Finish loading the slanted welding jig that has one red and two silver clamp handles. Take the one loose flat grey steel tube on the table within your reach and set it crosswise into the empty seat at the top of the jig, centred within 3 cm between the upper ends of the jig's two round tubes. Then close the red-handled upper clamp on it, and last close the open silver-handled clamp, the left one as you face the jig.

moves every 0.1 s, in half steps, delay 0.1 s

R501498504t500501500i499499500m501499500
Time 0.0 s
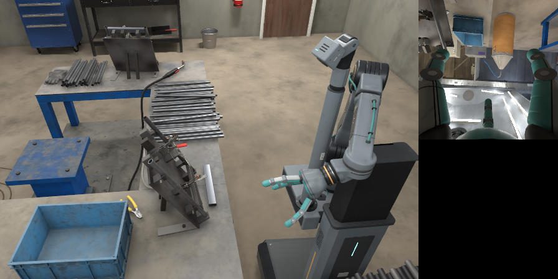C538 R547684414414550493486462408142t500418647i571541647m429541647e626619485

Rt500498498i497498500m503498500
Ri485492505m515492505
Rt500500499i485492504m515492504
Rt500503501i485492504m515492504
Rt500504501i485491502m515491502
Rt500504501i485491502m515491502
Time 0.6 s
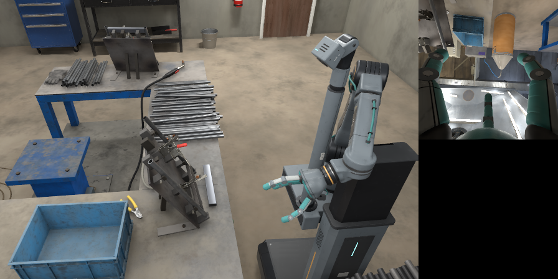C538 R547684414414550493485462408121t500419646i554531651m446531651e626619485

Rt500504501i485491501m515491501
Rt500505501i485491500m515491500
Rt500506501i485492499m515492499
Rt500507500i486492498m514492498
Rt500508499i487492497m513492497
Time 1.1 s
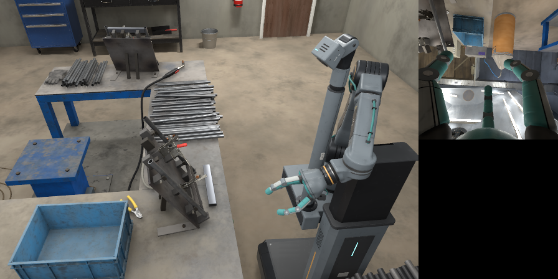C538 R547684414414550493485462408081t500427647i531518652m469518652e626619485

Rt500508499i488493497m512493497
Ri489494498m511494498
Rt500503500i490494498m510494498
Ri491494498m509494498
Ri493496498m507496498
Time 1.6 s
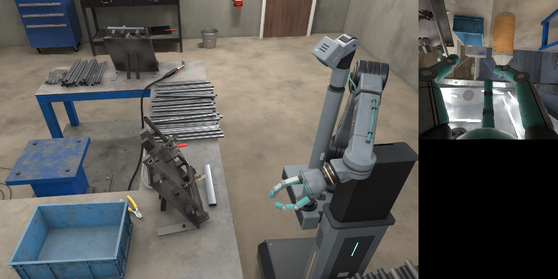C538 R547684414414550493485462408049t500436646i515508649m485508649e626619485

R504496505
hold
hold
hold
R502494501
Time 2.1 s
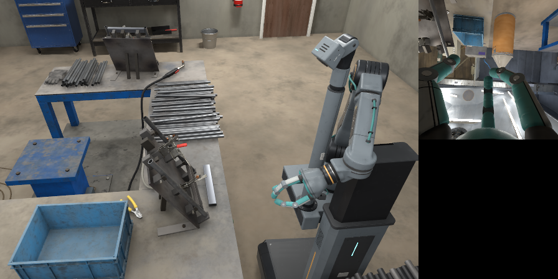C538 R547684414414550493486462408041t500436646i509505647m491505647e627619486

R504478501494502502500
R506458500490504503500
R511432501485508505500
R515414502483510505500
R520388504476512505500
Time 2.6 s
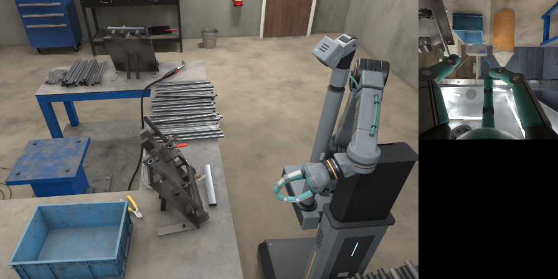C538 R548674414412548493483455412040t500436646i509505647m491505647e628619489

R526366509470514505500
R534352515465516502500
R537346520463516501500
R540348524462514497500
R540348528461512495500
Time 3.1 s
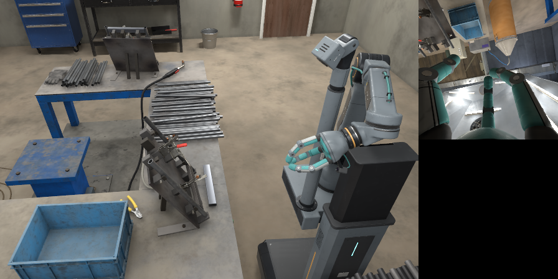C538 R555643416411545491474435429040t500436646i509505647m491506647e632617498

R541350532458508492500
R538350537457506490500
R535348542457504488500
R528348546456504486500
R517350551454502486500
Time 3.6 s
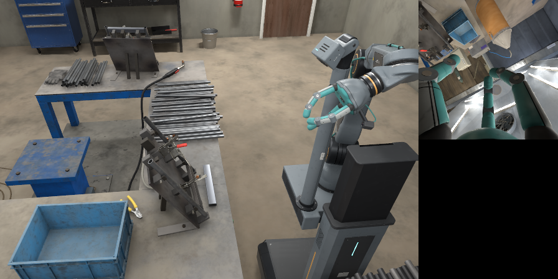C538 R563610423415548480464419454040t500436646i509505647m491505647e634617503

R502354558452500487500
R479366571455502490500
R456380584459506495500
R433408599466510498500
R420436611475516499500
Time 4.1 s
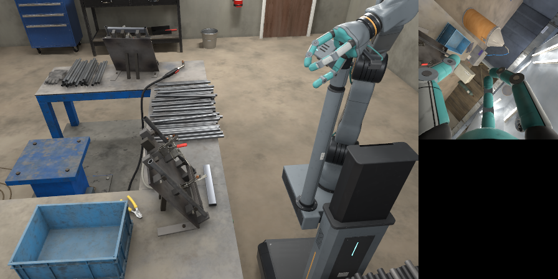C538 R558582438418546467457411483040t500436646i509505647m491505647e631617500

R413470622482520497500
R414500624488524493500
R419530626492526486500
R428554623492528481500
R436578615495528476500
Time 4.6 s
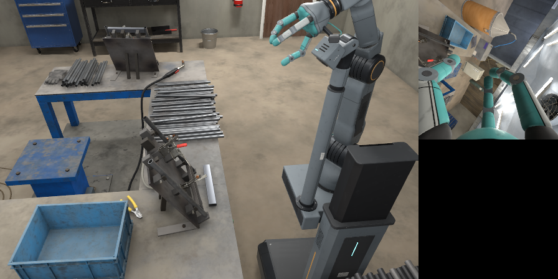C538 R539583465417550476449414500040t500436646i509505647m491505647e629617503

R443594609494528473500
R450610598495526470500
R454618591495526468500
R459626581495524470500
R461630574495524470500
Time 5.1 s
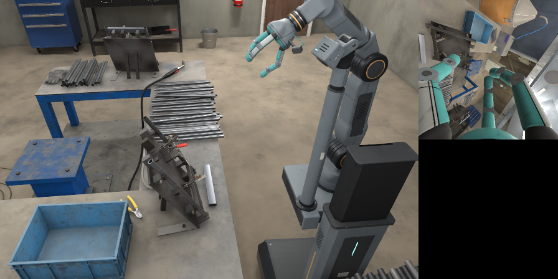C538 R527607486426566488433427515040t500436646i509505647m491505647e632617505

R464634567497522470500
R467636564499520469500
R468638562502518470500
R470640559504518472500
R473640556507518473500
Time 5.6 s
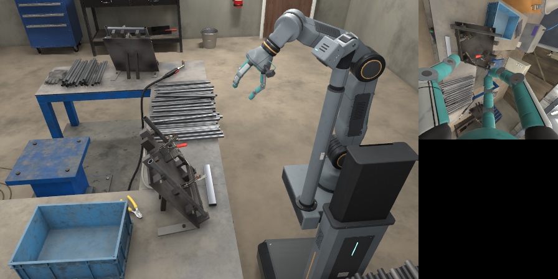C538 R520638501441581498422444526040t500436646i509505647m491505647e629617506

R474642554507516473500
R474642552509514474500
R475644551512510476500
R475644551514508477500
R477644550516506476500
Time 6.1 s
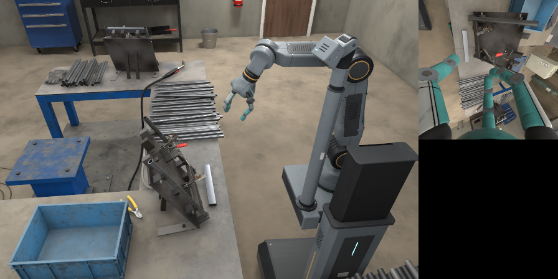C538 R514670512458590509415457530040t500436646i509505647m491505647e619618506

R475644551518506478500
R475644549520502477500
R473642550521500479500
R471642550522496481500
R471642550522494483500
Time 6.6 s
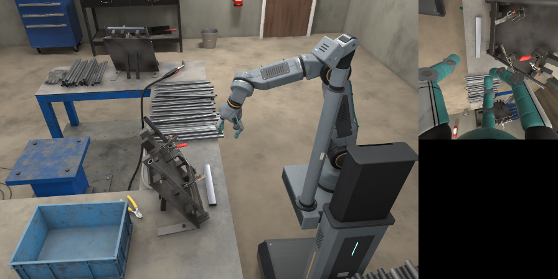C538 R508702523474594523409468526040t500436646i509505647m491505647e600623507

R469644549522490483500
R468642547521488486500
R466644548519486488500
R466644548517484489500
R466644546517482489500
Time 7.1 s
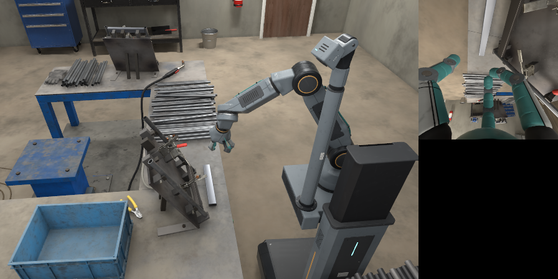C538 R500735534482592536404476513040t500436647i509506647m491505647e578634509

R467644543514482490500
R469644543512482492500
R473644543510480493500
R475642543508480493500
R482626537505482494500
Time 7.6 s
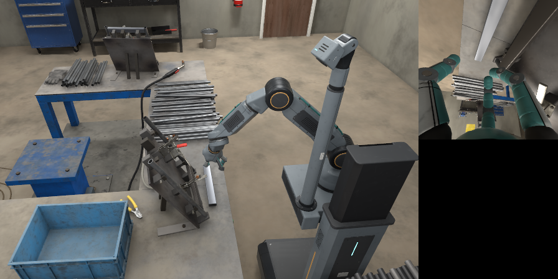C538 R494767544484590542401484498040t500436647i509506647m491505647e558653513

R486608531503486497500
R492582523501488498500
R495562518
R499536511500496500500
R500516506
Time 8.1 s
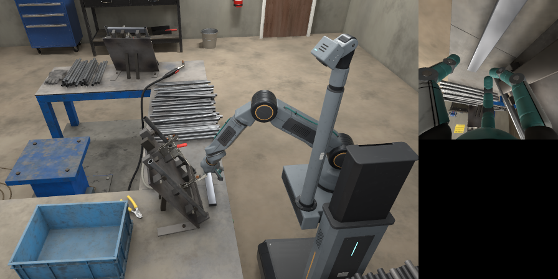C538 R492786549484590541401486490040t500436646i509505647m491505647e549666517

hold
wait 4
R501498498
hold
hold
hold
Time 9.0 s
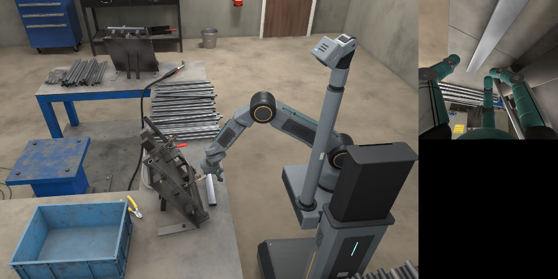C538 R491786549483589541402486490040t500436646i509505647m491505647e549667517

hold
R501506502
R497518503
R491536505500498500500
R487552504
R487560504
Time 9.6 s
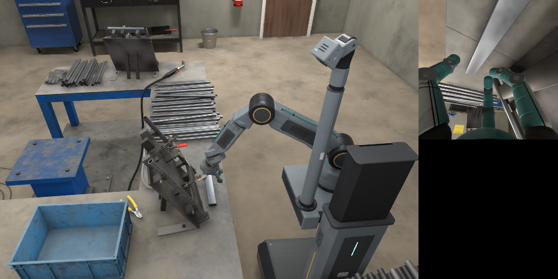C538 R490790549483590541402486489040t500436647i509505647m491505647e547672518

R488560503
R495552504
R501544504
R505534503
R504524501
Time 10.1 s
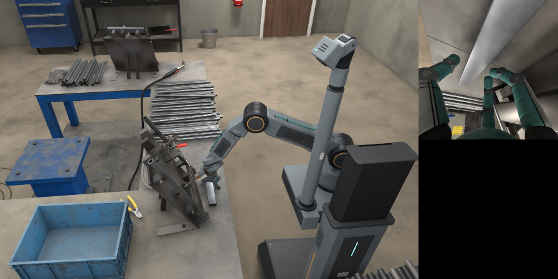C538 R488803550483590541402486489040t500436646i509505647m491505647e543681518

R504514501
hold
R502500499
Rt500497501
Rt500494501
Rt500507500i495497499m505497499
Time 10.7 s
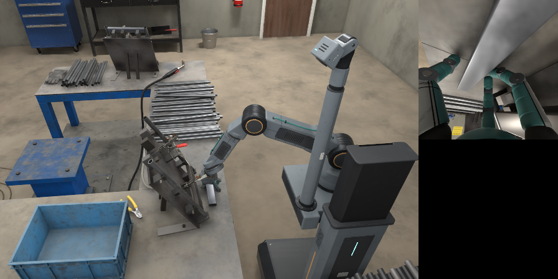C538 R489805550483589541402486489041t500436647i509505647m491505647e542683518

Rt500510499
Ri495497500m505497500
Rt500507500m500500499
Rt500506500m500500499
Rt500505500
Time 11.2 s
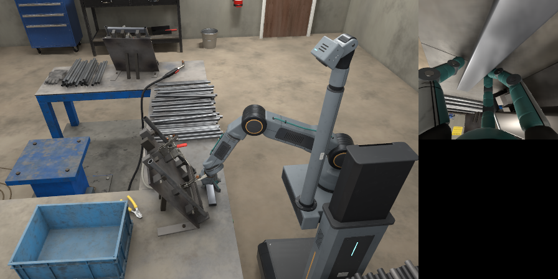C538 R489805550483590541402486489030t500446647i506503648m493504647e542683518

Rt500505500
R502498501t500501500
Rt500509499i487493492m511494493
Rt500518497i478487483m521488485
Rt500525495i471483475m528484478
hold
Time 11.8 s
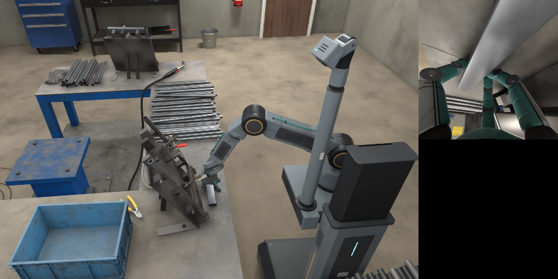C538 R489805550483590541402486489024t500451646i504502647m494503646e542683519

Rt500525495i471484476
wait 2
R504486501501500502500
R509472502501498504500
R517442501500498508500
R523416501500498513500
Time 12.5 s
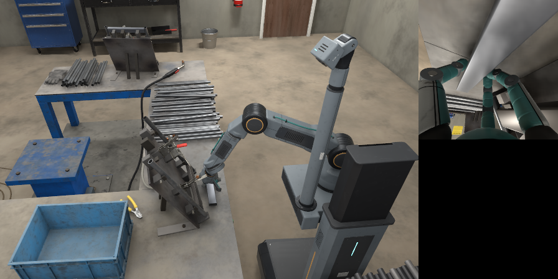C538 R490802550481589541402484488023t500452646i504502647m494503646e544679519

R529388498499498517500
R527376492497498520500
R525370484498500521500
R519370480498500521500
R515372475499500523500
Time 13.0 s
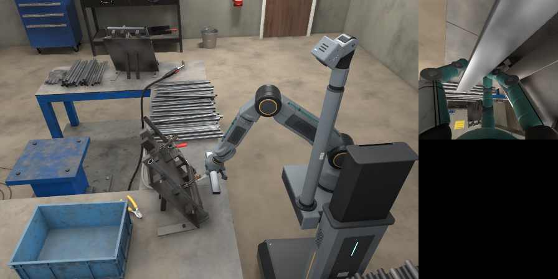C538 R494776548467586540406469487023t500452646i504502647m494502646e557655517

R512372471499498523500
R512372469499498525500
R510372470497498526500
R510372472497498526500
R510374472498498528500
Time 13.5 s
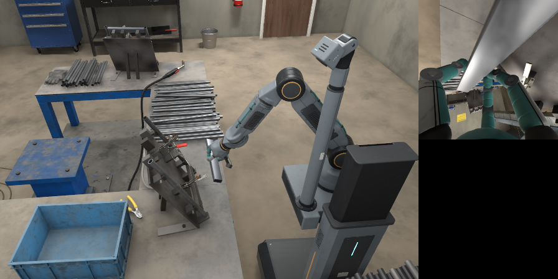C538 R496748541450578538414451487023t500451646i504502647m494502646e575637512

R504374470496498530500
R497374470495496531500
R483376472495496533500
R471380473495496533500
R456384471495496533500
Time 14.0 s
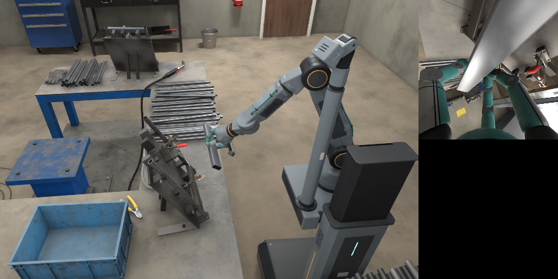C538 R493721535432565534428432487023t500451646i504501647m494502646e593626509

R441390471493496533500
R429396473493494533500
R420404476493494531500
R412412478493494531500
R406418478494494529500
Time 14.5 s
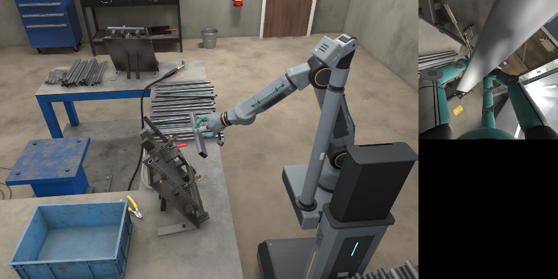C538 R477699529418549528446416489023t500451646i504501647m494502646e595625508

R400432478493494527500
R395448475495494525500
R393476475496496520500
R395502475497496518500
R404528478497498511500
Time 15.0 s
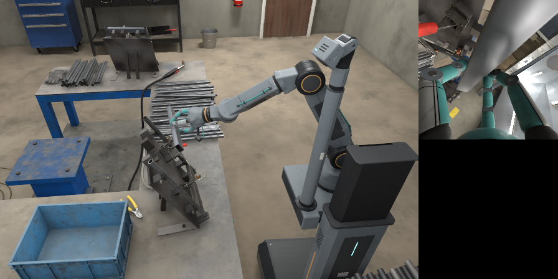C538 R453690523410536524461408491023t500451646i503501647m494502646e581633507

R420542482498498509500
R442542486
R462532492
R482516497
hold
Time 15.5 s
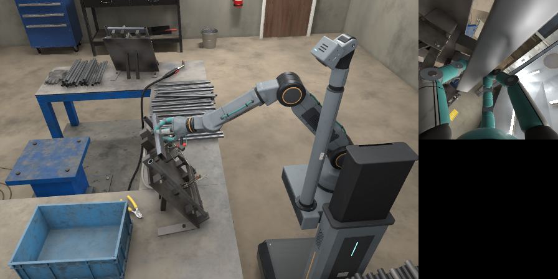C538 R440698520408533523465407491023t500451646i503501647m494502646e569642506

hold
hold
R502498501
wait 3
R494504502
R486510502
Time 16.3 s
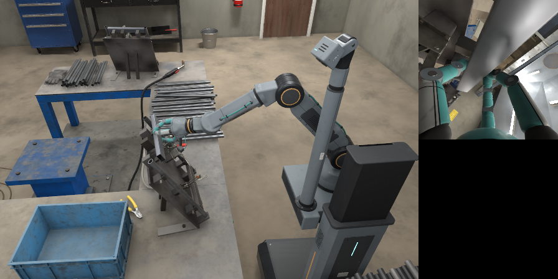C538 R439698520408532523465407491023t500451646i503501647m494502646e568642506

R477516500
R475514499
R479512498
R480510497
R484508496
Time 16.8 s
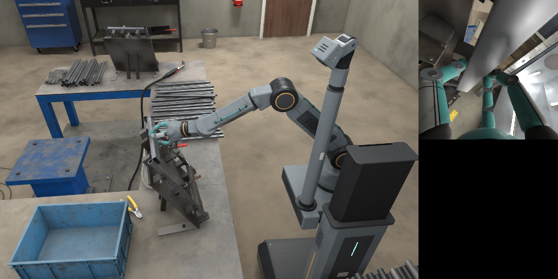C538 R434702520408533523465407491023t500451646i504501647m494502646e563647506

R487508498
R494510500
R494512502
hold
hold
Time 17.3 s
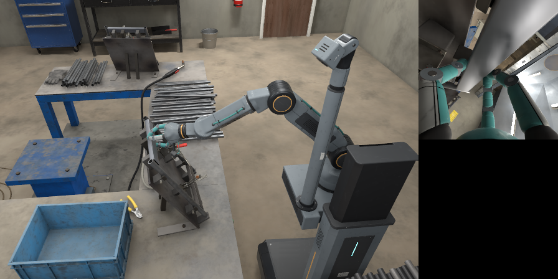C538 R432704519408533523464407491023t500451646i504501647m494502646e561649505

R501498502
hold
hold
R499500502t500483500i505504501m498503501
Rt500480498
Rt500480497i505504500
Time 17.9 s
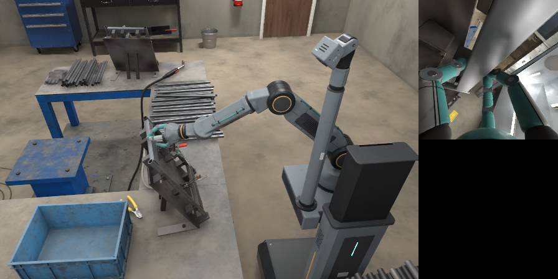C538 R432704519408533523465407491034t500440647i507503647m493504646e561650506

Rt500491498i502502499
Rt500503501
Rt500508502
Rt500508502
hold
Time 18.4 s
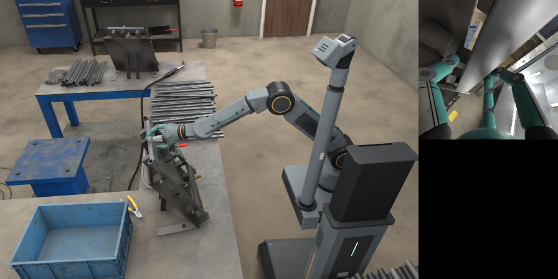C538 R432705519408532523465407491038t500438646i508505646m492505647e561650506

hold
hold
hold
R504496501
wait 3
R512490499
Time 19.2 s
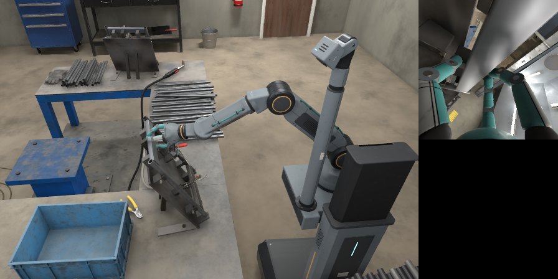C538 R432704519408532523465407491036t500440647i509505646m492505647e561649505

R524480495502502499500
R543466489505508494500
R556460485507512489500
R561462488509516483500
R557472494508518477500
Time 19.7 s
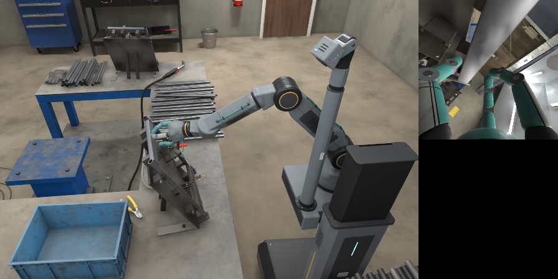C538 R441698517411536529460409490037t500440647i509505646m492505647e568642503

R552482499506516471500
R549490502501514468500
R547496505496508464500
R547498509489504462500
R548506515484498459500
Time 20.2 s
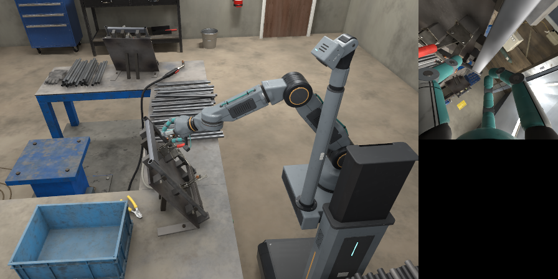C538 R451696518425555537439421494037t500440647i509505646m492505647e574638501

R549510519478492461500
R550516523475486464500
R549520525469482467500
R548524528467480472500
R545524531464478477500
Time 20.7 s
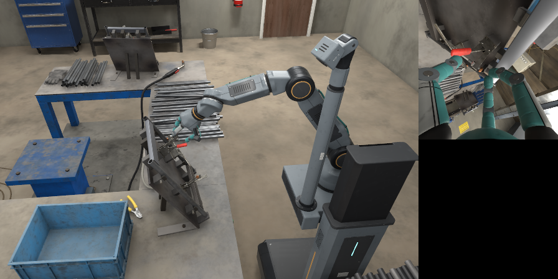C538 R462701522440578518421439500037t500440647i509505646m492505647e577635508

R543528533462476484500
R541534534459476489500
R537542533457478496500
R526548530458480500500
R506552519470486503500
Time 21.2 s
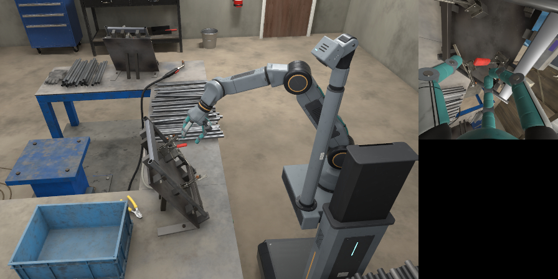C538 R470709528446583484416446503037t500440647i509505646m492505647e578636520

R491554505482492503500
R493560492
R506566486
R512572484
R509582481i501499501m498498500
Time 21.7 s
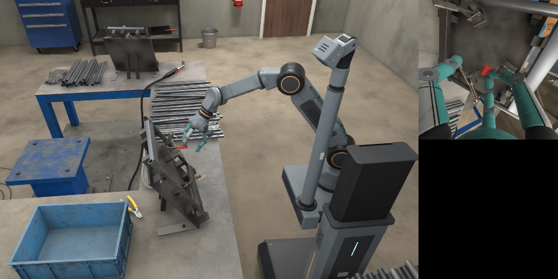C538 R470723527446580476417445505036t500440647i508505646m492505646e573640523

R497576482m497498500
R490566482m496498501
R483552486m499500500
R480542487i500501500m501501500
R478534490i501502501m502503500
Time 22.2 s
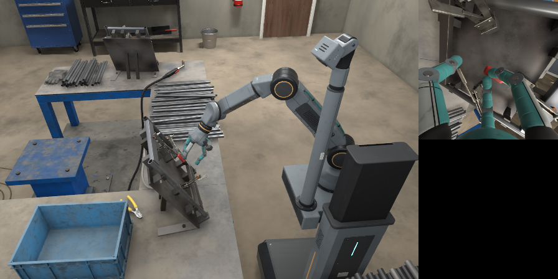C538 R468736523445580476417445505034t500440647i507502645m492502645e568645522

R474536489i504506503m501507503
R476534488i505510505m502510503
R483524491i505512505m502511503
R494512495503500497500i504515505m498514505
R505504496508500493500i505515505m496515505
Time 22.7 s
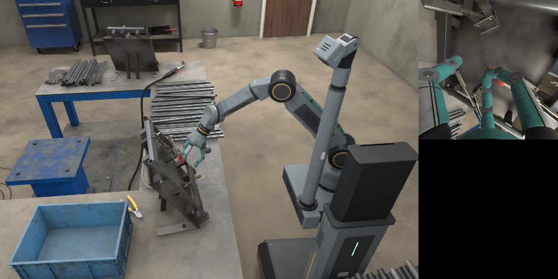C538 R467738523446580476417445505031t500440647i507500643m495501643e566647522

R527492498516498491500
R546480501525496486500
R561476501533492484500i501498502m496498502
R565480500537492483500
R560490493539490484500m500493499
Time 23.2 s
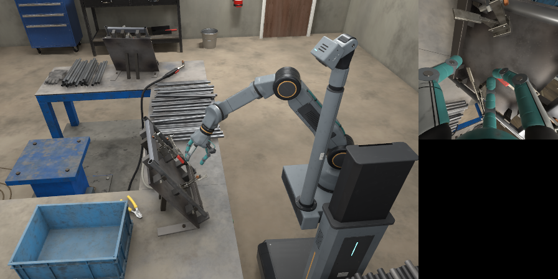C538 R476736523454588490412454492040t500440647i510507647m490507647e572640517

R552500487540488486500
R548506479540486488500
R544510472541484490500
R542510467539482492500
R541514461539478492500
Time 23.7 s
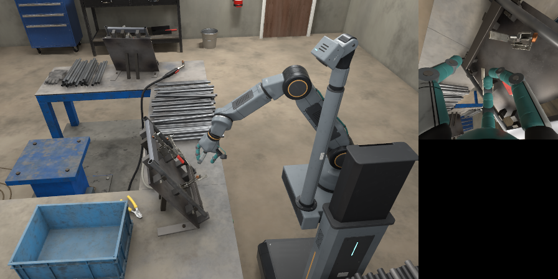C538 R487738519462592512411467470037t500440647i509505647m491505647e576636508

R538516453536476496500
R537520447535474498500
R526526446531472499500
R514530448529472500500
R497530463521480502500
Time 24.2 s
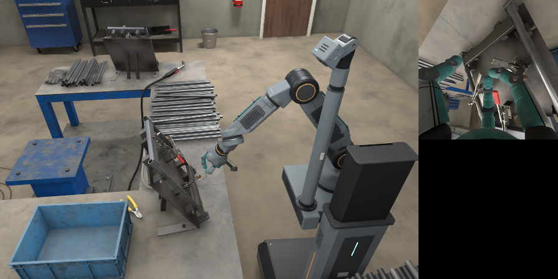C538 R493743508459587528419479446037t500440647i509505647m491505647e577636498

R487524477
R488514493505496503500
hold
R501500502500498500500
R502498501
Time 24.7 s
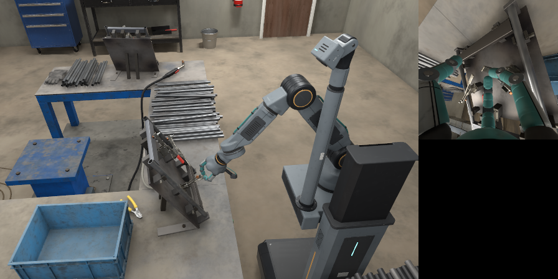C538 R491746505457585530422482441037t500440647i509505647m491505647e574638496

hold
hold
R502506508
R503518516
R502536527500502500500
R498550536
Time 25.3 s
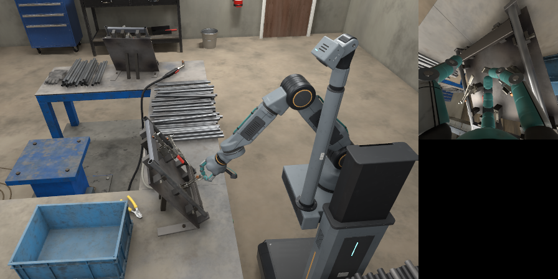C538 R491748506457585530422482440037t500440647i509505647m491505647e573639496

R491564540
R484566538i498501500
R477560528i498502499
R474550518i498502499
R472542510
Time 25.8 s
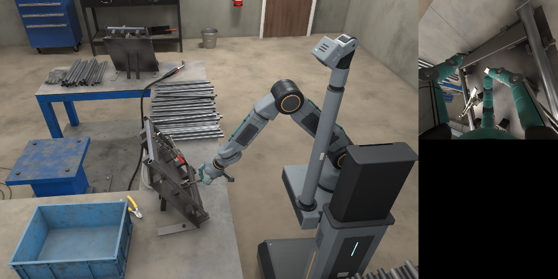C538 R488762513458585530421482441036t500440647i507505646m491505646e563647499

R470534505i501501501m500501501
R471526502i504502503m500503502
R471526502i505506505m500509504
R478522502i506511505m499513504
Ri506516506m494516506
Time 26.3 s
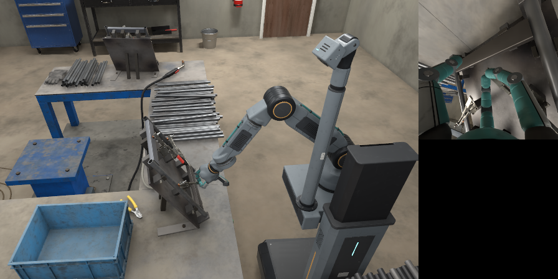C538 R483767514458585531421482441033t500440647i506497643m494496643e559652499

Ri508517507m492517507
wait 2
R494506502i501504502m499504502
R506498505i500501500m501500500
R530482510t500498500i502501500m498501500
R554462513t500495500i504502500m496503500
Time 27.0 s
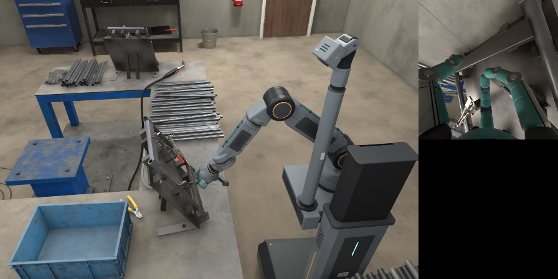C538 R484767514458585531421482441034t500440647i507497643m493496644e560651500

R578438517500502500500t500488500i519514502m482514502
R587424518t500479499i534524504m461528503
R587414520t500486501i545531505m457530505
R587410518t500493500i545530502m455530501
R580414518t500496499
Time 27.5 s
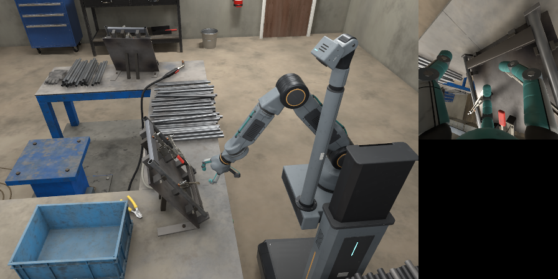C538 R500753518457585531421481442105t500420647i545523649m455524649e577635502

R572424516t500497499i519513497m481512497
R554442513
R538460510t500499500
R520480504
R511492503t500501501m499501500
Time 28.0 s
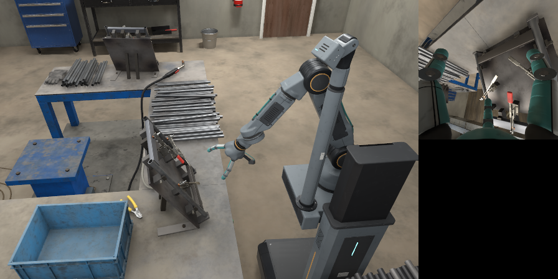C538 R512739521457585531421482442142t500417646i571541647m430540647e592627504

hold
hold
Rt500501500
hold
hold
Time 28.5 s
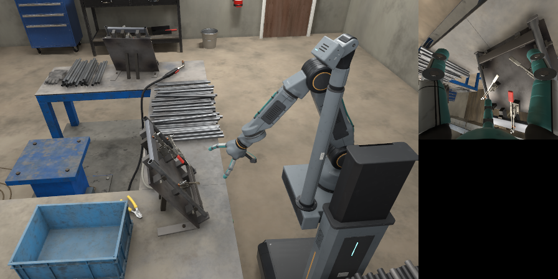C538 R513739521458585531421482442142t500418647i571541647m429541647e592626504

hold
hold
hold
hold
hold
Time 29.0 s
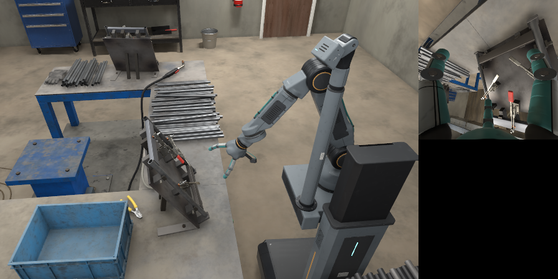C538 R513739521458585531421482442142t500418647i571541647m429541647e592626504

done
